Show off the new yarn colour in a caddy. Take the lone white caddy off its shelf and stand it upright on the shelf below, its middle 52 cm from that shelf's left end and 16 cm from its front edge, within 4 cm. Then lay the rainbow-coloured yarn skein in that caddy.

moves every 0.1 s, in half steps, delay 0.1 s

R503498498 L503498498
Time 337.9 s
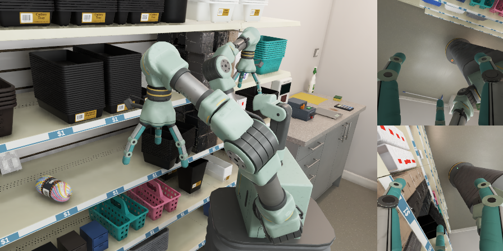C522 R567605629501600500503500400142t500418647i571541647m429541647e530571575 L483601446500600500497500600142t500582647i571459647m429459647e536575414

R503500498 L503502498
R503508498e497512500 L504508499e497512502
R503520500e497524500 L503520500e497524502
R503534500e497540500 L503534500e496538505
R503546500e497550500 L502546499e497548502
R502558499e493558500 L502558499e495558496
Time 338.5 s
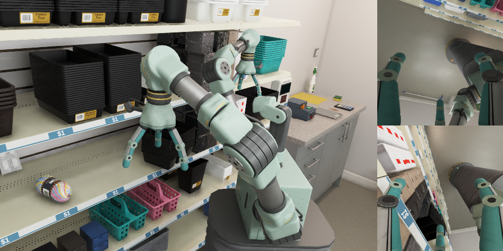C522 R567608629501600500503500400142t500418647i571541647m429541647e530574575 L483604446500600500497500600142t500582647i571459647m429459647e536578414

R503564498e490562500 L503564498e493564490
R503562498e492560499 L504562499e495562494
R503554498e494558499 L504556499e496558498
R502550499e497556500 L504552499e497554502
R503552500e497556500 L504552499e497554502
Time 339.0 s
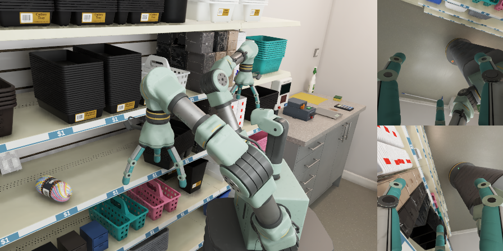C522 R567622629501600500503500400142t500418647i571541647m429541647e529588576 L483617446500600500497500600142t500582647i571459647m429459647e535593412

R503550500e499556498 L503550498e498554504
R503552500e499556498 L502552499e498554504
R503552498e497556500 L502552499e497556502
R503550498e496556498 L503552500e498554504
R503552498e496556498 L504552499e497554502
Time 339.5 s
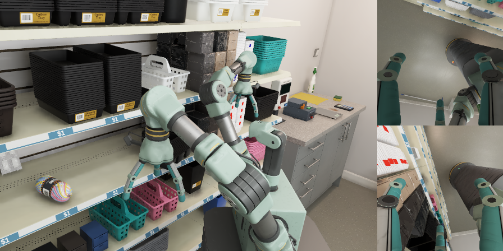C522 R567632629501600500503500400142t500418647i571541647m429541647e529597576 L483627446500600500497500600142t500582647i571459647m429459647e535601413

R502552499e497556500 L503552498e497554502
R502554499e497556500 L503552498e496556501
R502552499e499556498 L502552499e497556502
R502552499e499556498 L502554499e497556502
R502552499e499556498 L502554499e497556502
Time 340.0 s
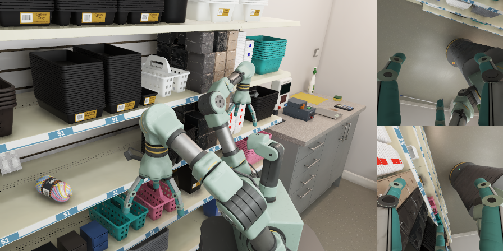C522 R567644629501600500503500400142t500418647i571541647m429541647e529610576 L483640446500600500497500600142t500582647i571459647m429459647e535615413

R503552500e497556500 L504554499e498556501
R504554499e497556500 L504552499e498556501
R504552499e497556500 L503550500e498554504
R503546498e500554497 L502544499e499552508
R502534499e505548496 L502536499e501544514
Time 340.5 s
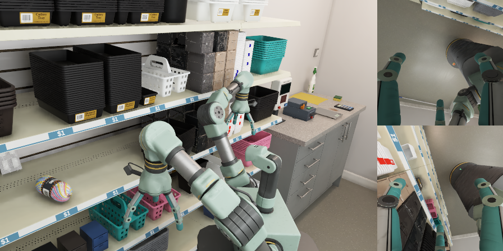C522 R567654629501600500504500400142t500418647i571541647m429541647e529619576 L483650446500600500497500600142t500582647i571459647m429459647e535624413

R502522499e505532496 L502522499e501530512
L504510499e500514507
hold
hold
L502500499
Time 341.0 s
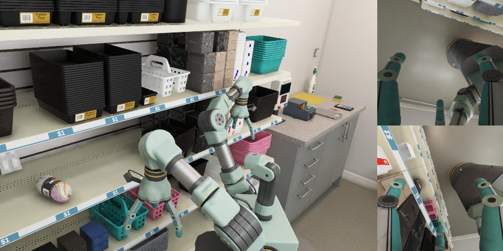C522 R567659629501600500504500400142t500418647i571541647m429541647e531625575 L483655446500600500497500600142t500582647i571459647m429459647e536630414

hold
hold
R511478492508498487500t500503500i497499500m503499500 L491502501511496502500t500497500i497502500m503502500
R523452483516496471500t500512500i490494500m510494500 L479508505524490505500t500488500i490506500m510506500
R535418470527492448500i490494500m510494500 L459514508540482508500t500488500i490506500m510506500
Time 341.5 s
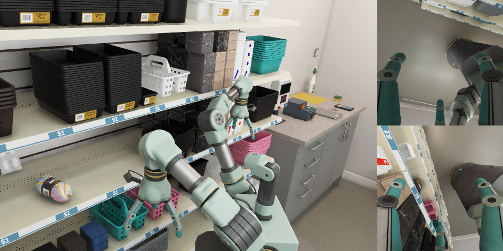C522 R567659629502600501504501400142t500419647i570540647m430540647e530625575 L483655446500600501497499600142t500581647i570459647m430459647e536630414

R541394458532490435500t500510499i491495499m509495499 L439518508554476510500t500490500i491505500m510505500
R543378451532488425500t500507499i491495499m509495499 L422518512561470512500t500494500i490505500m510505500
R545372450529490424500t500505500i490494500m510494500 L410516516563466516500t500495500i496502500m504502500
R546370451524490425500t500505500i490494500m510494500 L402516525559460519500t500495500i497502500m503502500
R546370454521492427500t500506500i489494500m511494500 L395516530555454521500t500499500
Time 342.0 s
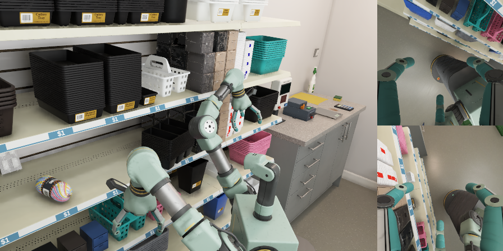C522 R576638622543588522515517403110t500435646i554531646m446531646e520629564 L470658450490594534482465592113t500566647i555468647m445468647e525644402

R543368454517494428500t500508500i490494500m510494500 L387516535551450522500t500496501i487508500m513508500
R539368452515496429500t500508500i490494500m510494500 L383516536548446522500t500500499i498501500m502501500
R535368450512498432500t500509500i490494500m510494500 L379516541544446523500t500497500i496502500m504502500
R532368449510500433500t500509500i496497500m504497500 L379516541542446524500t500498499i504498499m496498499
R529368452508502432500t500509500i496498500m504498500 L381516545539446526500
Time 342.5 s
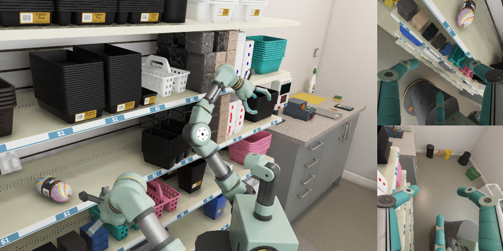C522 R585610612577553534528519406080t500446646i539522647m461522647e515633556 L446661457461574556463432563102t500562647i550471647m451471647e516660395

R528368450506504434500t500511500 L381516545537448527500
R523368451503506433500t500507500i489494498m511494498 L385516547534452530500i501499500
R519368449503508433500t500502500i499499500m501499500 L390518546530456530500
R514368445502512432500t500506499i493496499m507496499 L405516540523464528500
R510368443502514432500t500502500i504502501m496502501 L426514532515472524500
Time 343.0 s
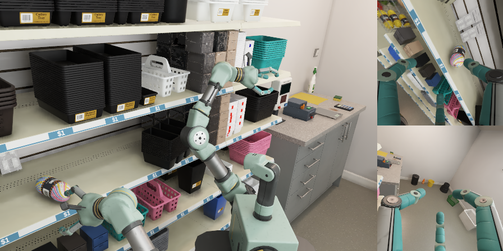C522 R590582601594511533532508406059t500458646i531518646m469518646e513634553 L420665465430549552460413530104t500560646i552470646m448470646e508671396

R506370441500516433500 L456508517509484516500
R502370439499518431500 L480502510504492509500
R498372437499520431500
R492374434498522430500
R486378433498524430500
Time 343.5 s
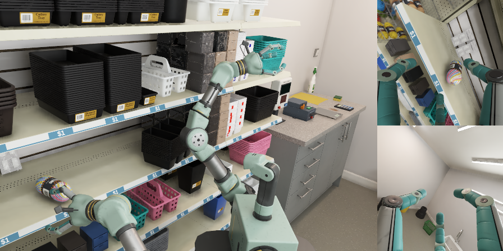C522 R590554588591465523522495403063t500460646i534520647m466520647e513634552 L409667469420538546467407518104t500560646i552470646m448470646e503675399

R480380433498526430500
R475388432499528431500
R470396435499530434500
R462408438498532440500
R456420443497532442500
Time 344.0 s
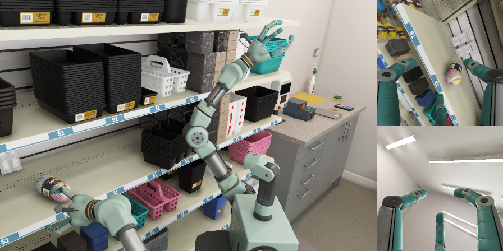C522 R585529573567426509500489401063t500460646i535520647m466520647e515633558 L409667469419538546467407518104t500560646i552470646m448470646e503675400

R448434446498532447500
R442446451499532448500
R435458456502534452500
R432468461502534452500
R428480466503536453500e540498575
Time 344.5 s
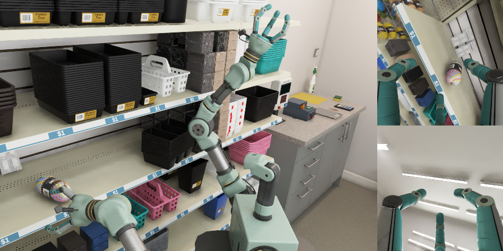C522 R573515562536407498474492404063t500460646i535520647m466520647e521630575 L409666469419538546467407518104t500560646i552470646m448470646e503675400

R425492468504536455500
R423502470507536455500
R421508473508534457500
R421516476508534457500
R421522481510534456500
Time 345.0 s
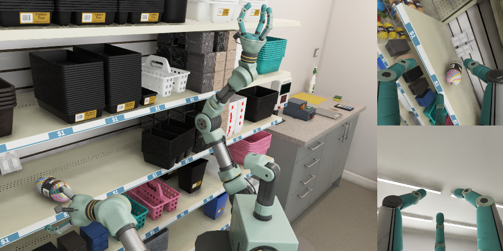C522 R556513555504401490451507413063t500460646i535520647m466520647e529630588 L409667469419538546467407519104t500560646i552470646m448470646e503675400

R421528481510534456500
R422530485510534456500
R423536487510534456500
R423540490510534456500
R424544494511534455500
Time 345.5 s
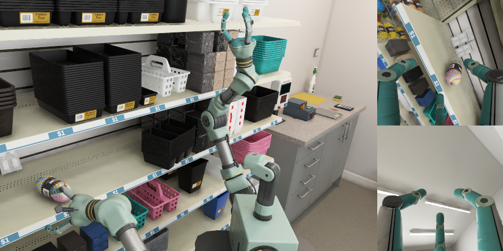C522 R538519551471405487437529428063t500460646i535520647m466520647e536630596 L409666469419538546467407519104t500560646i552470646m448470646e503675400

R424548498513536456500
R426552504513536456500
R430558509513536456500
R430562516513536456500
R432566522513536456500e494502499
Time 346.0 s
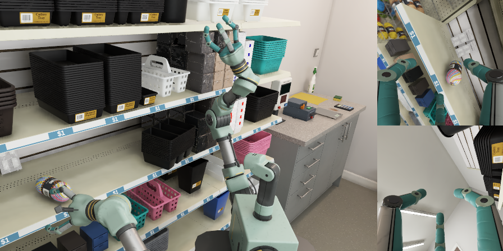C522 R521530551440420491435555448063t500460646i535520647m466520647e540629598 L409666469419538546467407519104t500560646i552470646m448470646e503675400

R436568527513538456500e489504498
R436572532514538455500
R441572538514538455500
R443574547511540455500
R446574555511540455500e490506500
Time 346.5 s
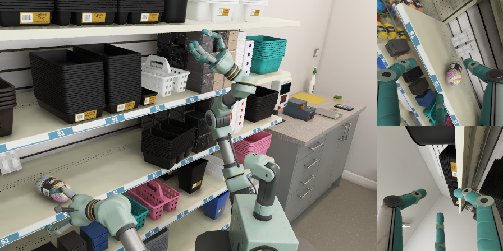C522 R506545557418443503444578471063t500460646i535520647m466520647e540630599 L409667469419538546467407519104t500560646i552470646m448470646e503675400

R448572561510542456500e484506499
R448570568510542456500
R450564574508544457500
R457558584504544458500
R462548590502546459500
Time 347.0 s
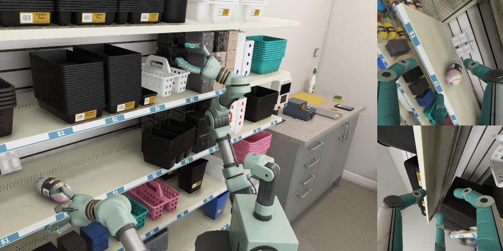C522 R494561570408469526466594491063t500460646i535520647m466520647e539631600 L409667469419538546467407519104t500560646i552470646m448470646e503675400

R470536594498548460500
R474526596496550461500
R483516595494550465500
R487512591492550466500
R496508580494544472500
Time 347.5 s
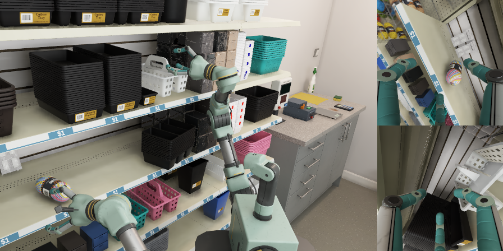C522 R487570590417495556492600497063t500460646i535520647m466520647e540629598 L409666469419538546467407519104t500560646i552470646m448470646e503675400

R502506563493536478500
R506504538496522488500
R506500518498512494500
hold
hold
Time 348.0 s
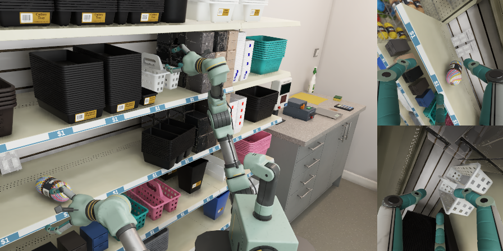C522 R487572602432509573506600494063t500460646i535520647m466520647e540627593 L409667469419538546467407519104t500560646i552470646m448470646e503675400

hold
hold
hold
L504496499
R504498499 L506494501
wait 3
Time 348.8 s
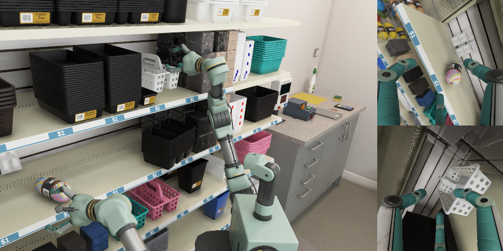C522 R487572602433509574506600494063t500460646i535520647m466520647e540626593 L410666469419538546467407519104t500560646i552470646m448470646e503675399

hold
R490500520496502498500
R475502541494504495500
R455506567490506493500
R443508581490508493500
R436508589490508493500
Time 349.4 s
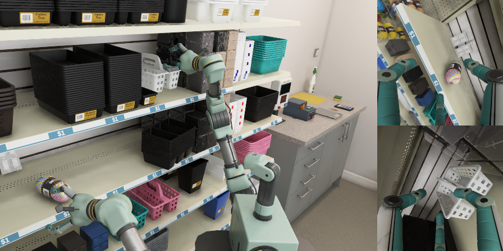C522 R484572607434512574508599491063t500460646i535520647m466520647e538627592 L410666469419538546467407519104t500560646i552470646m448470646e503675399

R434504586492506493500
R440502574
R449500559498502497500
R468498538
hold
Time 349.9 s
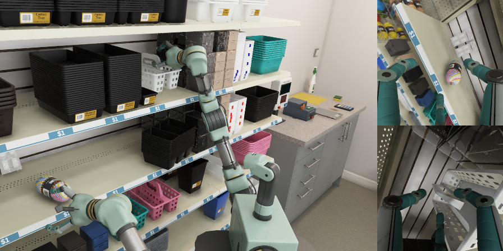C522 R470574624438520576513598485063t500460646i535520647m466520647e534627586 L410666469419538546467407519104t500560646i552470646m448470646e503675399

hold
hold
hold
hold
L502498499
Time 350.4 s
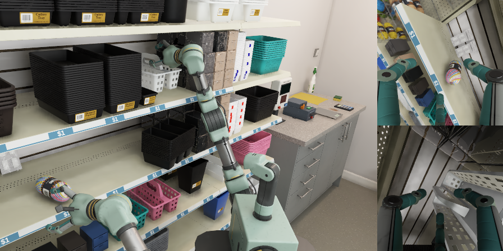C522 R468574626438520576513598484063t500460646i535520647m466520647e533626584 L410666469419538546467407519104t500560646i552470646m448470646e503675399

hold
Re502500499
hold
Re513494498
hold
Re515492497
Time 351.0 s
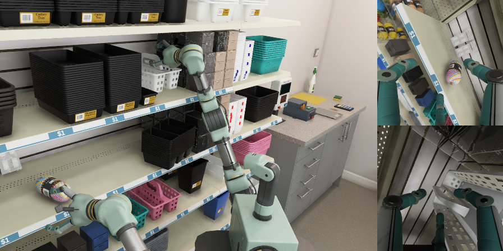C522 R468574626438520576513598485063t500460646i535520647m466520647e534626584 L410666469419538546467407519104t500560646i552470646m448470646e503675399

hold
R502500499e514492495
Re512494493
hold
hold
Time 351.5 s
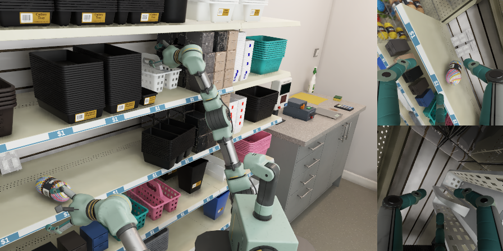C522 R468574626438520576513598484063t500460646i535520647m466520647e538624583 L410666469419538546467407519104t500560646i552470646m448470646e503675399

R504498499
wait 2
R493500510502500503500t500505500i495498500m505498500
R481500521505500504500
R470502534506500505500t500505500i495497500m505497500
R467502539506500505500t500501500i499499500m501499500
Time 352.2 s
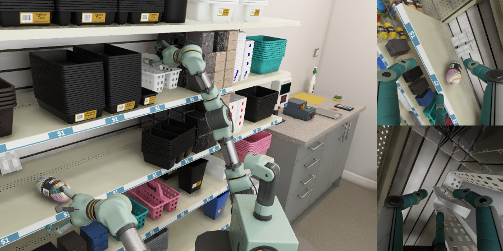C522 R467574627438519576512598485057t500464646i531519647m469519647e538624584 L410666469419538546467407519104t500560646i552470646m448470646e503675399

R467502539506500505500t500508498i489493497m511493497
R470502534506502505500t500502500i498499500m502499500
R479500523t500509498i489493496m511493496
Rt500498501i503502501m497502501
R500498503501500502500t500498501
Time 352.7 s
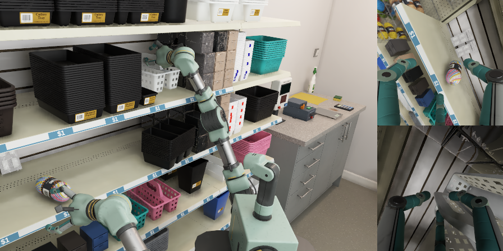C522 R460575635438514577509599489041t500470646i524514645m476514645e533626584 L410666469419538546467407519104t500560646i552470646m448470646e503675399

hold
hold
hold
hold
Ri492495502m508495502
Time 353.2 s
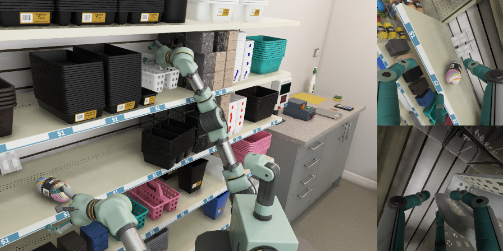C522 R459575635438513577508599490047t500468647i527516646m473516646e533626584 L410666469419538546467407519104t500560646i552470646m448470646e503675399

Ri484491494m516491494
Ri483490493m517490493
Ri483490491m517490491
Ri487492494m513492494
Ri486493493m513493493
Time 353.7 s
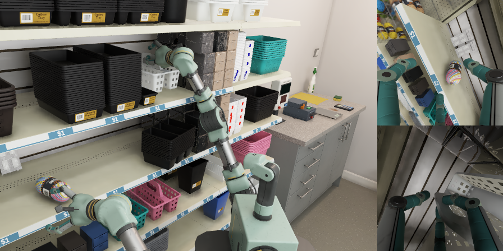C522 R459575635438513577508599490022t500468647i511505641m488505641e533626584 L410666469419538546467407519104t500560646i552470646m448470646e503675399

Ri485494492m514495493
Ri484496491
Ri485498492
hold
hold
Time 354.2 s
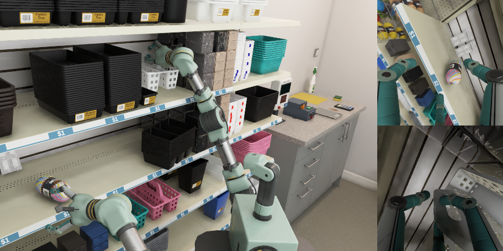C522 R459575635438513577508599490019t500468647i509502640m488502642e533626584 L410666469419538546467407519104t500560646i552470646m448470646e503675399

hold
hold
R506498498
hold
R506498498
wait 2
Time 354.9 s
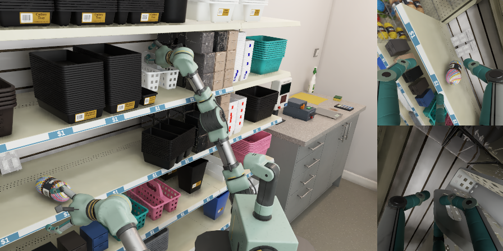C522 R459575635438513577508599490019t500468647i509502640m488502642e533626584 L410666469419538546467407519104t500560646i552470646m448470646e503675399

R503494498e495496496 L503492500
R503482498e495484496 L503480500e498484501
R504466499e495470496 L504466499e498470501
R506460498e496462498 L504458499e498462501
R506466498e494470499 L504466499e498470501
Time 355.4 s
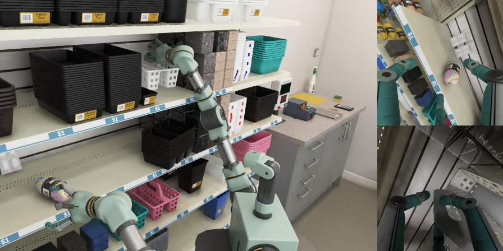C522 R459572635438513577508599490019t500468647i509502640m488502642e533624584 L410663469419538546467407519104t500560646i552470646m448470646e504673399

Re494484499
L502494499
hold
hold
hold
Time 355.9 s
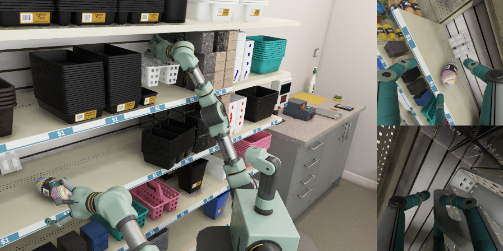C522 R459569635438513577508599490019t500468647i509502640m488502642e533620584 L410660469419538546467407519104t500560646i552470646m448470646e504669399

hold
R516496481
R530496460500502500500
R550496433500504500500
R569494415
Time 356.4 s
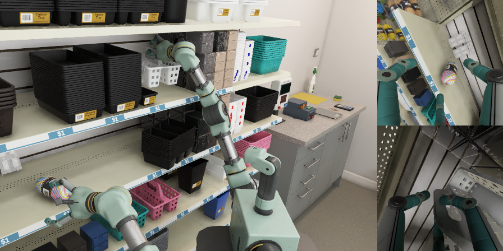C522 R461568632438513578508599490019t500468647i509502640m488502642e535620586 L410660469419538546467407519104t500560646i552470646m448470646e504669399

R580494402e537494520
R584494399500496500500e525498517
R588494401500488500500e515504521
R591492408500478500500e521502522
R595488413500470500500
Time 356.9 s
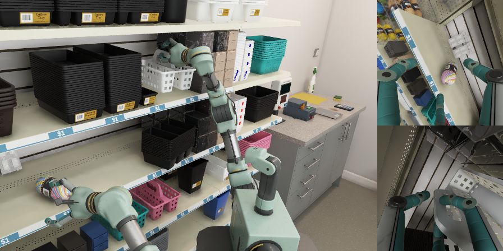C522 R477568612436512576508599491019t500468647i509502640m488502642e543619592 L410660469419538546467407519104t500560646i552470646m448470646e504669399

R595480416499462498500
R590470419499458498500
R579462425499456498500
R563456434500456500500e525484477
R550456443500456500500e513486473
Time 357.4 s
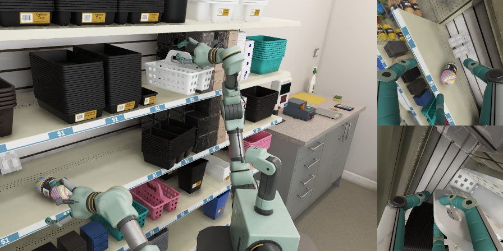C522 R494563595418513556511599493019t500468647i509502640m488502642e553617594 L410660469419538546467407519104t500560646i552470646m448470646e504669399

R539458454500456500500
R532462462500456500500
R524466455500456500500
R520470443498456501500e497490472
R514476418498456501500e492490466
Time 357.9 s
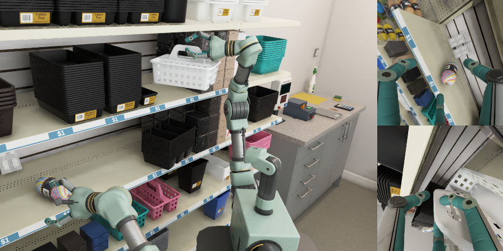C522 R501555585405513528513599496019t500468647i509502640m488502642e557614589 L410660469419538546467407519104t500560646i552470646m448470646e504669399

R510484396501458502500
R508498375501462502500
R505512365501468502500
R503526359500474500500
R497536361500480500500
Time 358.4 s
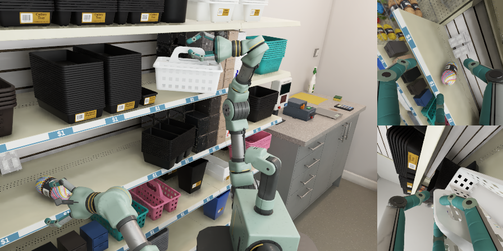C522 R502554561401512502512599500019t500468647i509502640m488502642e555613583 L410660469419538546467407519104t500560646i552470646m448470646e504669399

R494544363499486498500
R491552365500490500500
R486562369
R481570375500500500500
R475580385499508498500
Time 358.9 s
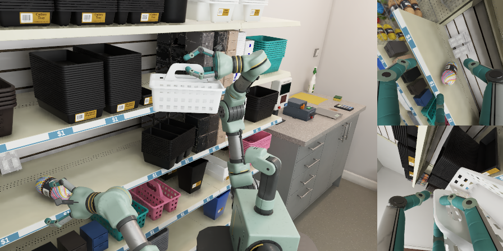C522 R500565533401512493512599501019t500468647i509502640m488502642e550613579 L410660469419538546467407519104t500560646i552470646m448470646e504669399

R470588391499512498500e467500452
R462596401500518500500e467500448
R452602411500524500500e467502442
R439604423500530500500
R430606435499534498500
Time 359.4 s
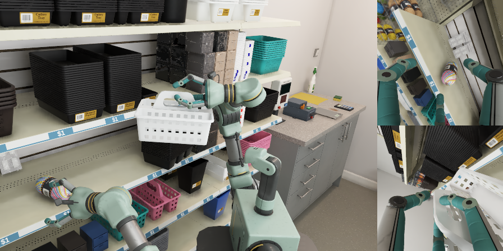C522 R490586510401512507512599499019t500468647i509502640m488502642e544612567 L410660469419538546467407518104t500560646i552470646m448470646e504669399

R421606449500536500500
R416606463500538500500
R409606477500540500500
R405604493499542498500
R402602512499544498500
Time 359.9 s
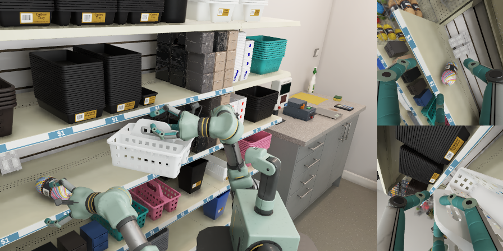C522 R475606503406512531512599496019t500468647i509502640m488502642e540613555 L410660469419538546467407518104t500560646i552470646m448470646e504669399

R401596530500544500500
R401590548500544500500
R403584561500542500500
R404578573500538500500
R406572579500534500500
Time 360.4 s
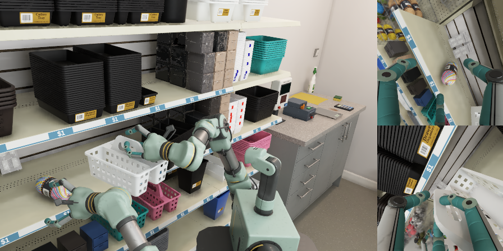C522 R454626511420513558510599492019t500468647i509502640m488502642e531618542 L410660469419538546467407518104t500560646i552470646m448470646e504669399

R409566589500528500500e418548513
R415558590500524500500e420548526
R430546584498518501500e432544535
R448532568
R472518543500506500500
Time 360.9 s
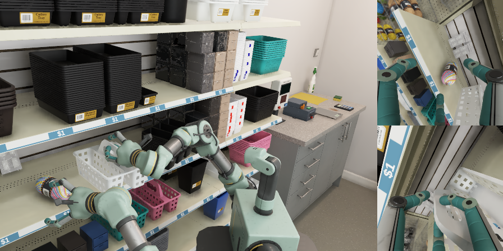C522 R436639528432513572509599491019t500468647i509502640m488502642e516627544 L410660469419538546467407519104t500560646i552470646m448470646e504669399

R488508521500502500500
hold
hold
hold
hold
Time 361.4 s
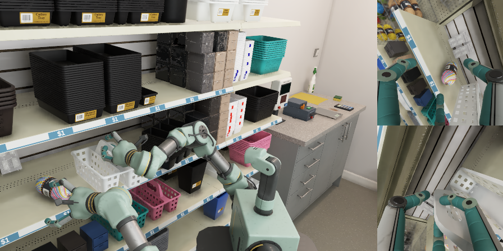C522 R433641531433513573508599490019t500468647i509502640m488502642e513629547 L410660469419537546467407518104t500560646i552470646m448470646e504669399

hold
hold
R504496505
hold
R503496508
R504496505
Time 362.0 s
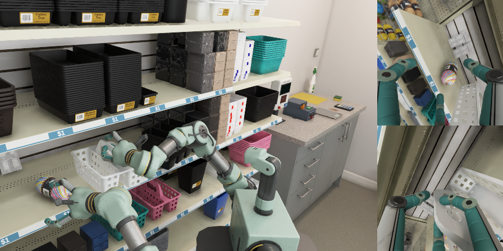C522 R433641532433513573509599490019t500468647i509502640m488502642e513629547 L410660469419538546467407518104t500560646i552470646m448470646e504669399

hold
hold
hold
Re505498489
Re517488480
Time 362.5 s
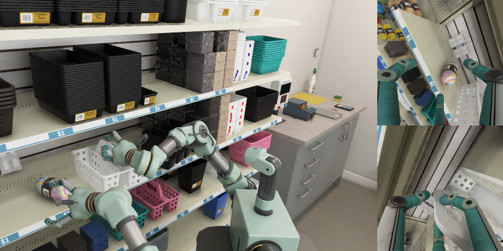C522 R433641532433513573509599490019t500468647i509502640m488502642e513629548 L410660469419538546467407518104t500560646i552470646m448470646e504669399

Re531480468
Re536478461
Re538480457
Re535486460
hold
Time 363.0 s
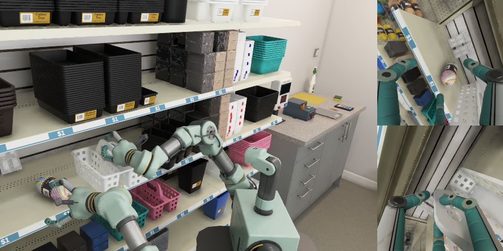C522 R433641532433513573508599491019t500468647i509502640m488502642e520625542 L410660469419538546467407518104t500560646i552470646m448470646e504669399

hold
hold
hold
hold
hold
R491502521
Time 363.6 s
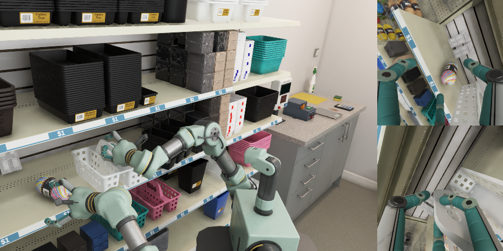C522 R433641532433513573509599490019t500468647i509502640m488502642e523623539 L410660469419538546467407518104t500560646i552470646m448470646e504669399

R476506542e461516546
R457512574500498500500e435530584
R443516594e417548613
R435518607500498500500e412564624
R433520611e424566613
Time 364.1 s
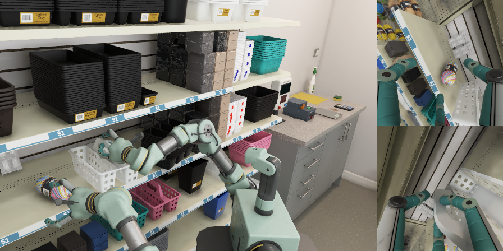C522 R428642540432513572509599491019t500468647i509502640m488502642e516626550 L410660469419537546467407518104t500560646i552470646m448470646e504669399

R438524602e441560593
R448530588501498502500e458550571
R460536561
R476538538
R489528518
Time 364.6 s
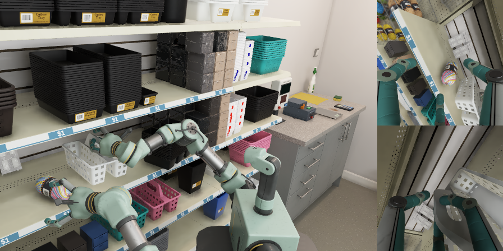C522 R415648560432513572509599491019t500468647i509502640m488502642e505637569 L410660469419538546467407519104t500560646i552470646m448470646e504669399

hold
R502502503
hold
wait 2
Rt500496500i508505499m492505499
hold
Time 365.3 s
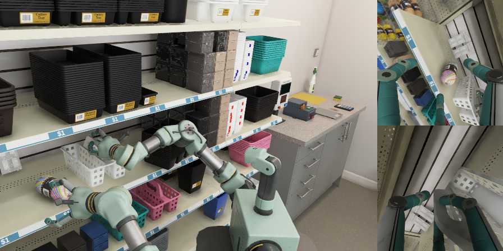C522 R413652562431512572509599491019t500468647i509502640m488502642e503639571 L410660469419538546467407519104t500560646i552470646m448470646e504669399

Ri508505499m492505499
Ri509506499m492506498
Ri514510504m488510503
Ri517512506m485512505
Ri512508505m490509505
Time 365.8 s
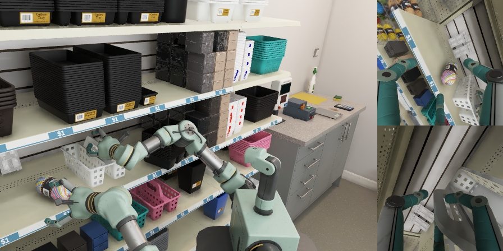C522 R413652562431513572509599491040t500464647i521510639m477510640e503639571 L410660469419538546467407519104t500560646i552470646m448470646e504669399

Ri507505504m494506503
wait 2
Rm500500501
R506496498m500500501
R526492478
R549488452
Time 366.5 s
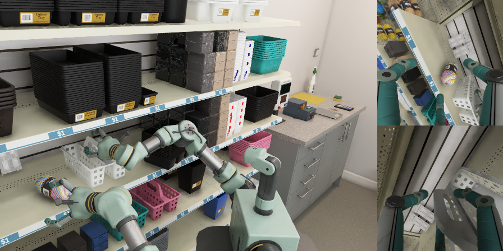C522 R413652562431513572509599491060t500464647i534519646m466520646e503639570 L410660469419538546467407519104t500560646i552470646m448470646e504669399

R575480423501500502500
R589474405502498503500
R594466394508498507500
R590460389511496512500
R586452390517492517500
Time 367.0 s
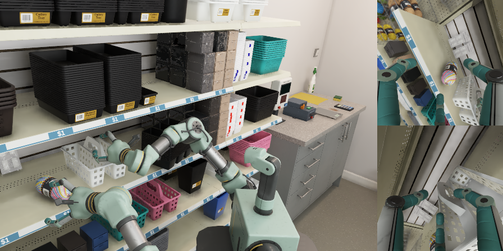C522 R426648548430510571507599493060t500464647i534519646m466520647e510631561 L410660469419538546467407518104t500560646i552470646m448470646e504669399

R584442394520488520500
R587428409516478515500
R592414430511470509500 L503498508
R594404459504460499500 L508496524
R593400484499456491500 L513498545
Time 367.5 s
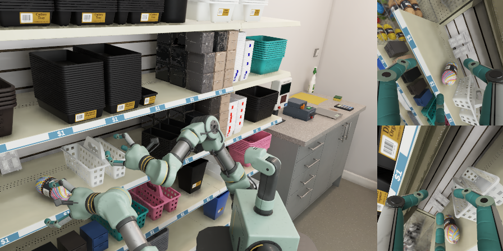C522 R443636526423495563496600504060t500464647i534519646m466520647e524621548 L410660469419538546467407518104t500560646i552470646m448470646e504669399

R586400502495452486500 L519498563
R583402511493452483500 L520500572
R578406512491452481500e511512621 L521500576
R578408515493454480500e498522606 L521500576
R575408514493454480500e495524591 L522498578
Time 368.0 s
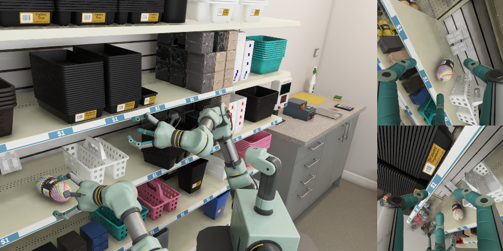C522 R460617524406504535504600501060t500464647i534519646m466520647e535616571 L413660480419538546467407519104t500560646i552470646m448470646e501667404

R572412517493456483500e502520573 L521498576
R562424514494462485500 L522496571
R551440509495470489500 L520498562
R532462506497482492500 L514498539
hold
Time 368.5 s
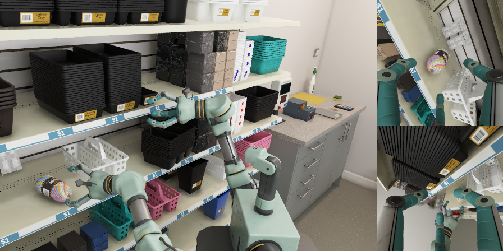C522 R473601526402517506517599499060t500464647i534519646m466520647e536620586 L416660495419538546467407519104t500560646i552470646m448470646e498664412

hold
hold
hold
hold
hold
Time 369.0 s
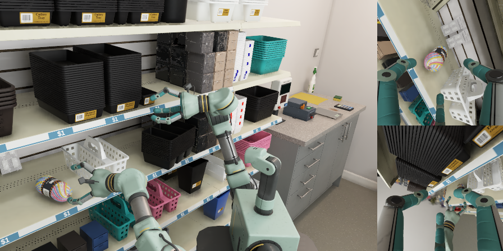C522 R475599526402519502519598499060t500464647i534519646m466520647e536620587 L417661497419538546467407519104t500560646i552470646m448470646e498663414

hold
R503498498
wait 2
L484506512t500498500i498501500m502501500
L465516523t500489500i487508500m513508500
L444526536500502500500t500496500i497502500m504502500
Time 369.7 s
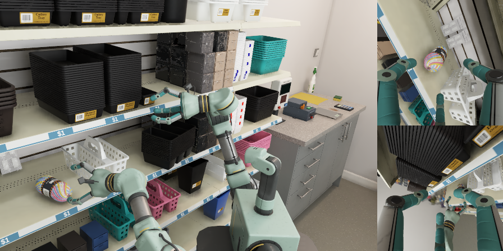C522 R475599526402519503519598499060t500464647i534519646m466520647e536620586 L416661498419538546467407518102t500559646i551470646m449471646e498663414

L431532541t500492500i489506500m512507500
L426534544t500502500i503498500m497498500
L426534544
L435530540
L445526533i502499500
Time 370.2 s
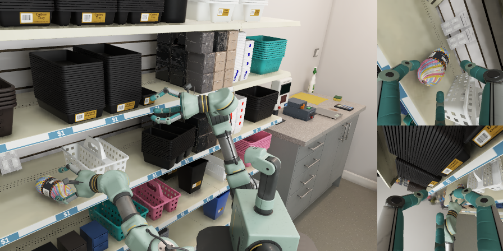C522 R475599526402519503519598499060t500464647i534519646m466520647e536620586 L401668506420538547467408519091t500554646i547473647m454474646e491668426

L464516522
hold
hold
hold
hold
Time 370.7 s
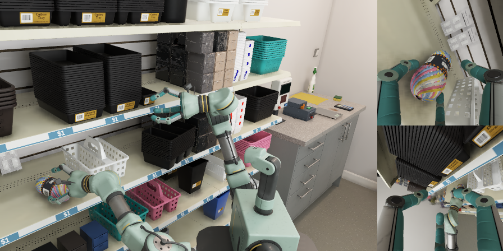C522 R475599526402519502519598499060t500464647i534519646m466520647e536620586 L395671510420538546467407519094t500555646i548472647m453473646e488671435

hold
Lt500478500i484509500m515509500
Lt500486504i486508501m513508501
Lt500486504i486508501m513507501
Lt500486502i487507500m512507501
Lt500481499i486508499m513507500
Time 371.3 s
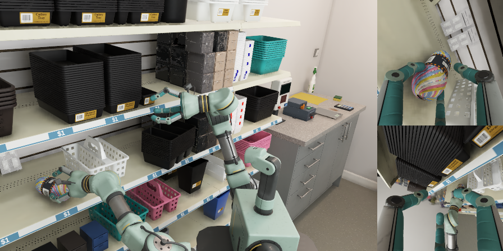C522 R475599526402519502519598499060t500464647i534519646m466520647e536620586 L395671510420538546467407519066t500539650i536479648m463480647e488672435

Lt500479497i486508498m514507499
Lt500482496m513506498
hold
Lt500493498
hold
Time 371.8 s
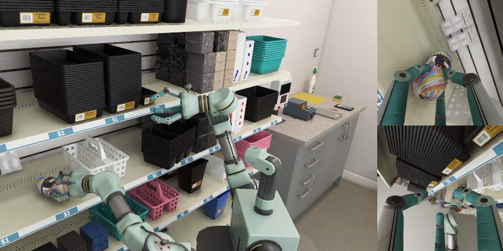C522 R475599526402519502519598499060t500464647i534519646m466520647e536620586 L395671510420538546467407519035t500514648i527486648m473486648e488672435

hold
L503474500501502502500
L504448502502504503500
L503412508507512510500
L505388516512522516500
L512378533515530521500
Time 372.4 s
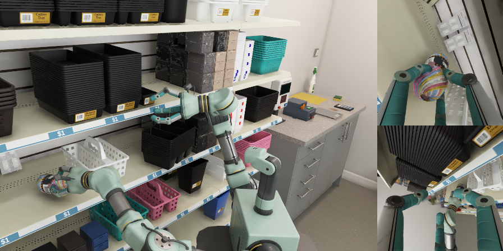C522 R475599526402519502519598499060t500464647i534519646m466520647e536620586 L395663511421535550470406518033t500513647i527486648m473486648e489668437

L522380551518532524500
L543408575517528520500
L564438597515522517500
L579470608509516513500
L583490610507510510500
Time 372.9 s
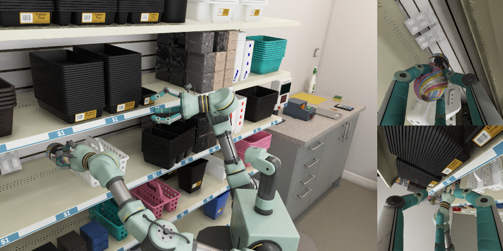C522 R475599526402519503519598499060t500464647i534519646m466520647e536620586 L400644522428519567485402513033t500513647i527486648m473486648e489666443

L574500594505508506500
L560504575i493502499
L537502544
L520500520501502502500
hold
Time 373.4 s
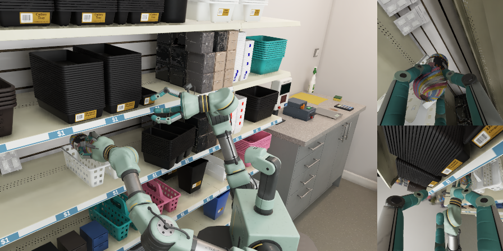C522 R475599526402519502519598499060t500464647i534519646m466520647e536620586 L413643541431514571490401510033t500513647i527486648m473486648e489666447

hold
hold
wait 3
L505496496
hold
hold
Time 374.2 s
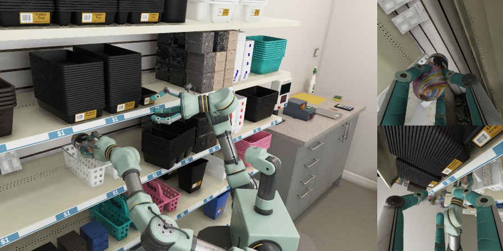C522 R475599526402519502519598499060t500464647i534519646m466520647e536620586 L414643542431513571491401510033t500513647i527486648m473486648e489666447

hold
L503498498
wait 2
L503506498495500494500
L503514498490498490500
L504522499484498485500
L503528500483500483500
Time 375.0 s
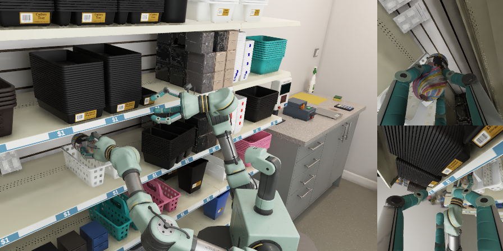C522 R475599526402519502519598499060t500464647i534519646m466520647e536620586 L414645542432518571487402513033t500513647i527486648m473486648e490664448

L503528500481500481500
L502528499481500481500
L503528498481500481500
L504530499480500483500
L503526498483500483500
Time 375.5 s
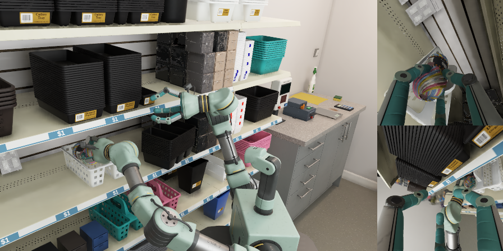C522 R475599526402519502519598499060t500464647i534519646m466520647e536620586 L414651542435534568476406524033t500513647i527486649m473486648e491661452

L502524499484498485500
hold
L503506498494500495500
hold
hold
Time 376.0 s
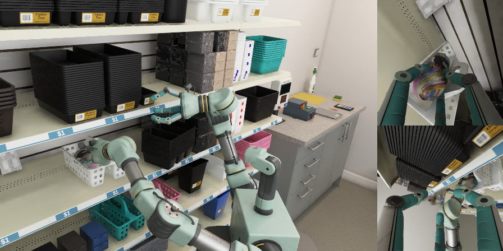C522 R475599526402519502519598499060t500464647i534519646m466520647e536620586 L414656542438547563467411533033t500513647i527486649m473486648e493659457

hold
hold
Lt500486494i507494498m496496498
hold
L503498498
hold
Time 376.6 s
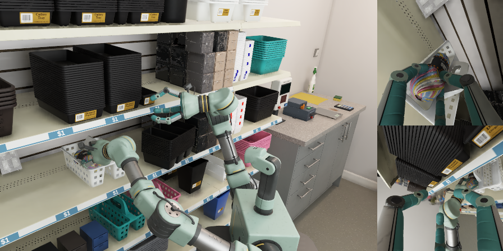C522 R475599526402519502519598499060t500464647i534519646m466520647e536620586 L414656542439547563467412534036t500504644i533481648m469482647e493659457

hold
hold
hold
hold
hold
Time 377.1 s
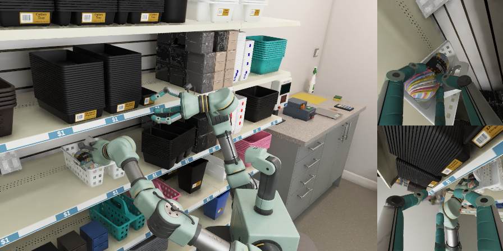C522 R475599526402519502519598499060t500464647i534519646m466520647e536620586 L414656542438547563467412534036t500499642i534480647m469482646e493659457

Lt500498496
Lt500498497
Lt500498497
Lt500498496
Lt500498497
L503494498t500532510i487507500m509505500
L504486495t500540511i494504500m502502500
L509474486t500535508i498501500m499500500
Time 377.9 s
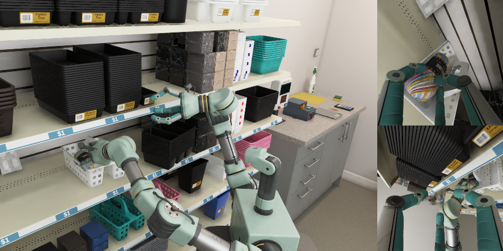C522 R475599526402519502519598499060t500464647i534519646m466520647e536620586 L414656542438547563467412534033t500502639i532481647m470483646e493659457

L518462474t500518502i504497500m495497500
L535456457501500502500t500507500i505497500
L555454440502500503500m497498500
L572454422504500505500
L584458411506500505500
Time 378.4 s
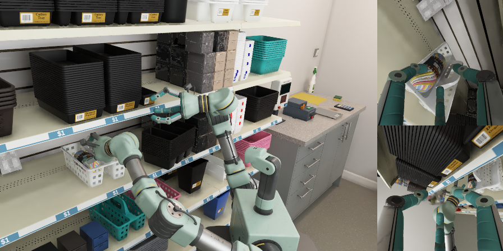C522 R475599526402519502519598499060t500464647i534519646m466520647e536620586 L418650537438546563468411533059t500538647i532481647m468482647e494655451

L591464408506500505500
L597470406508500507500
L593478414508500507500
L580484427508500507500
L558490447
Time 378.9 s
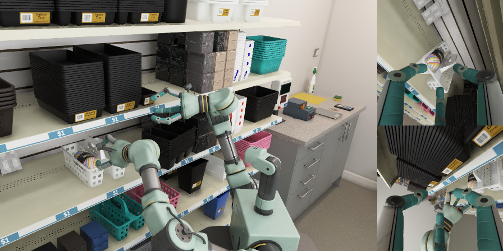C522 R475599526402519502519598499060t500464647i534519646m466520647e536620586 L436643518436540565472408529060t500538647i533481647m467481647e500653424

L532494472
hold
hold
hold
hold
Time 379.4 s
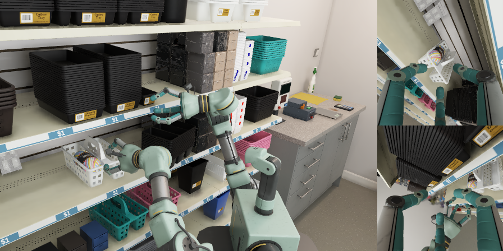C522 R475599526402519502519598499060t500464647i534519646m466520647e536620586 L443642512435538566474407527060t500538647i533481647m467481647e503653416

hold
hold
hold
hold
hold
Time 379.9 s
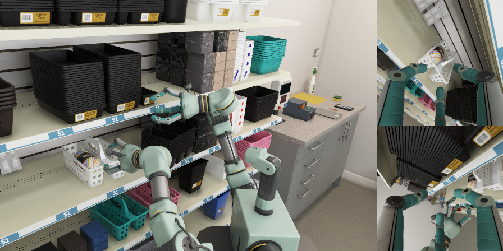C522 R475599526402519502519598499060t500464647i534519646m466520647e536620586 L443642512435538566474407527060t500538647i533481647m467481647e503653416

hold
hold
hold
hold
hold
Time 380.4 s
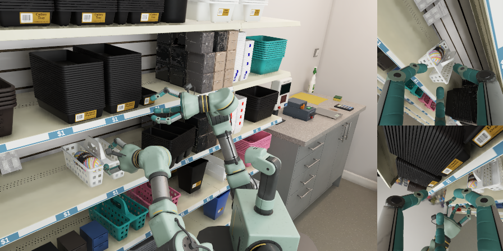C522 R475599526402519502519598499060t500464647i534519646m466520647e536620586 L443642512435538566474407527060t500538647i533481647m467481647e503653416

done
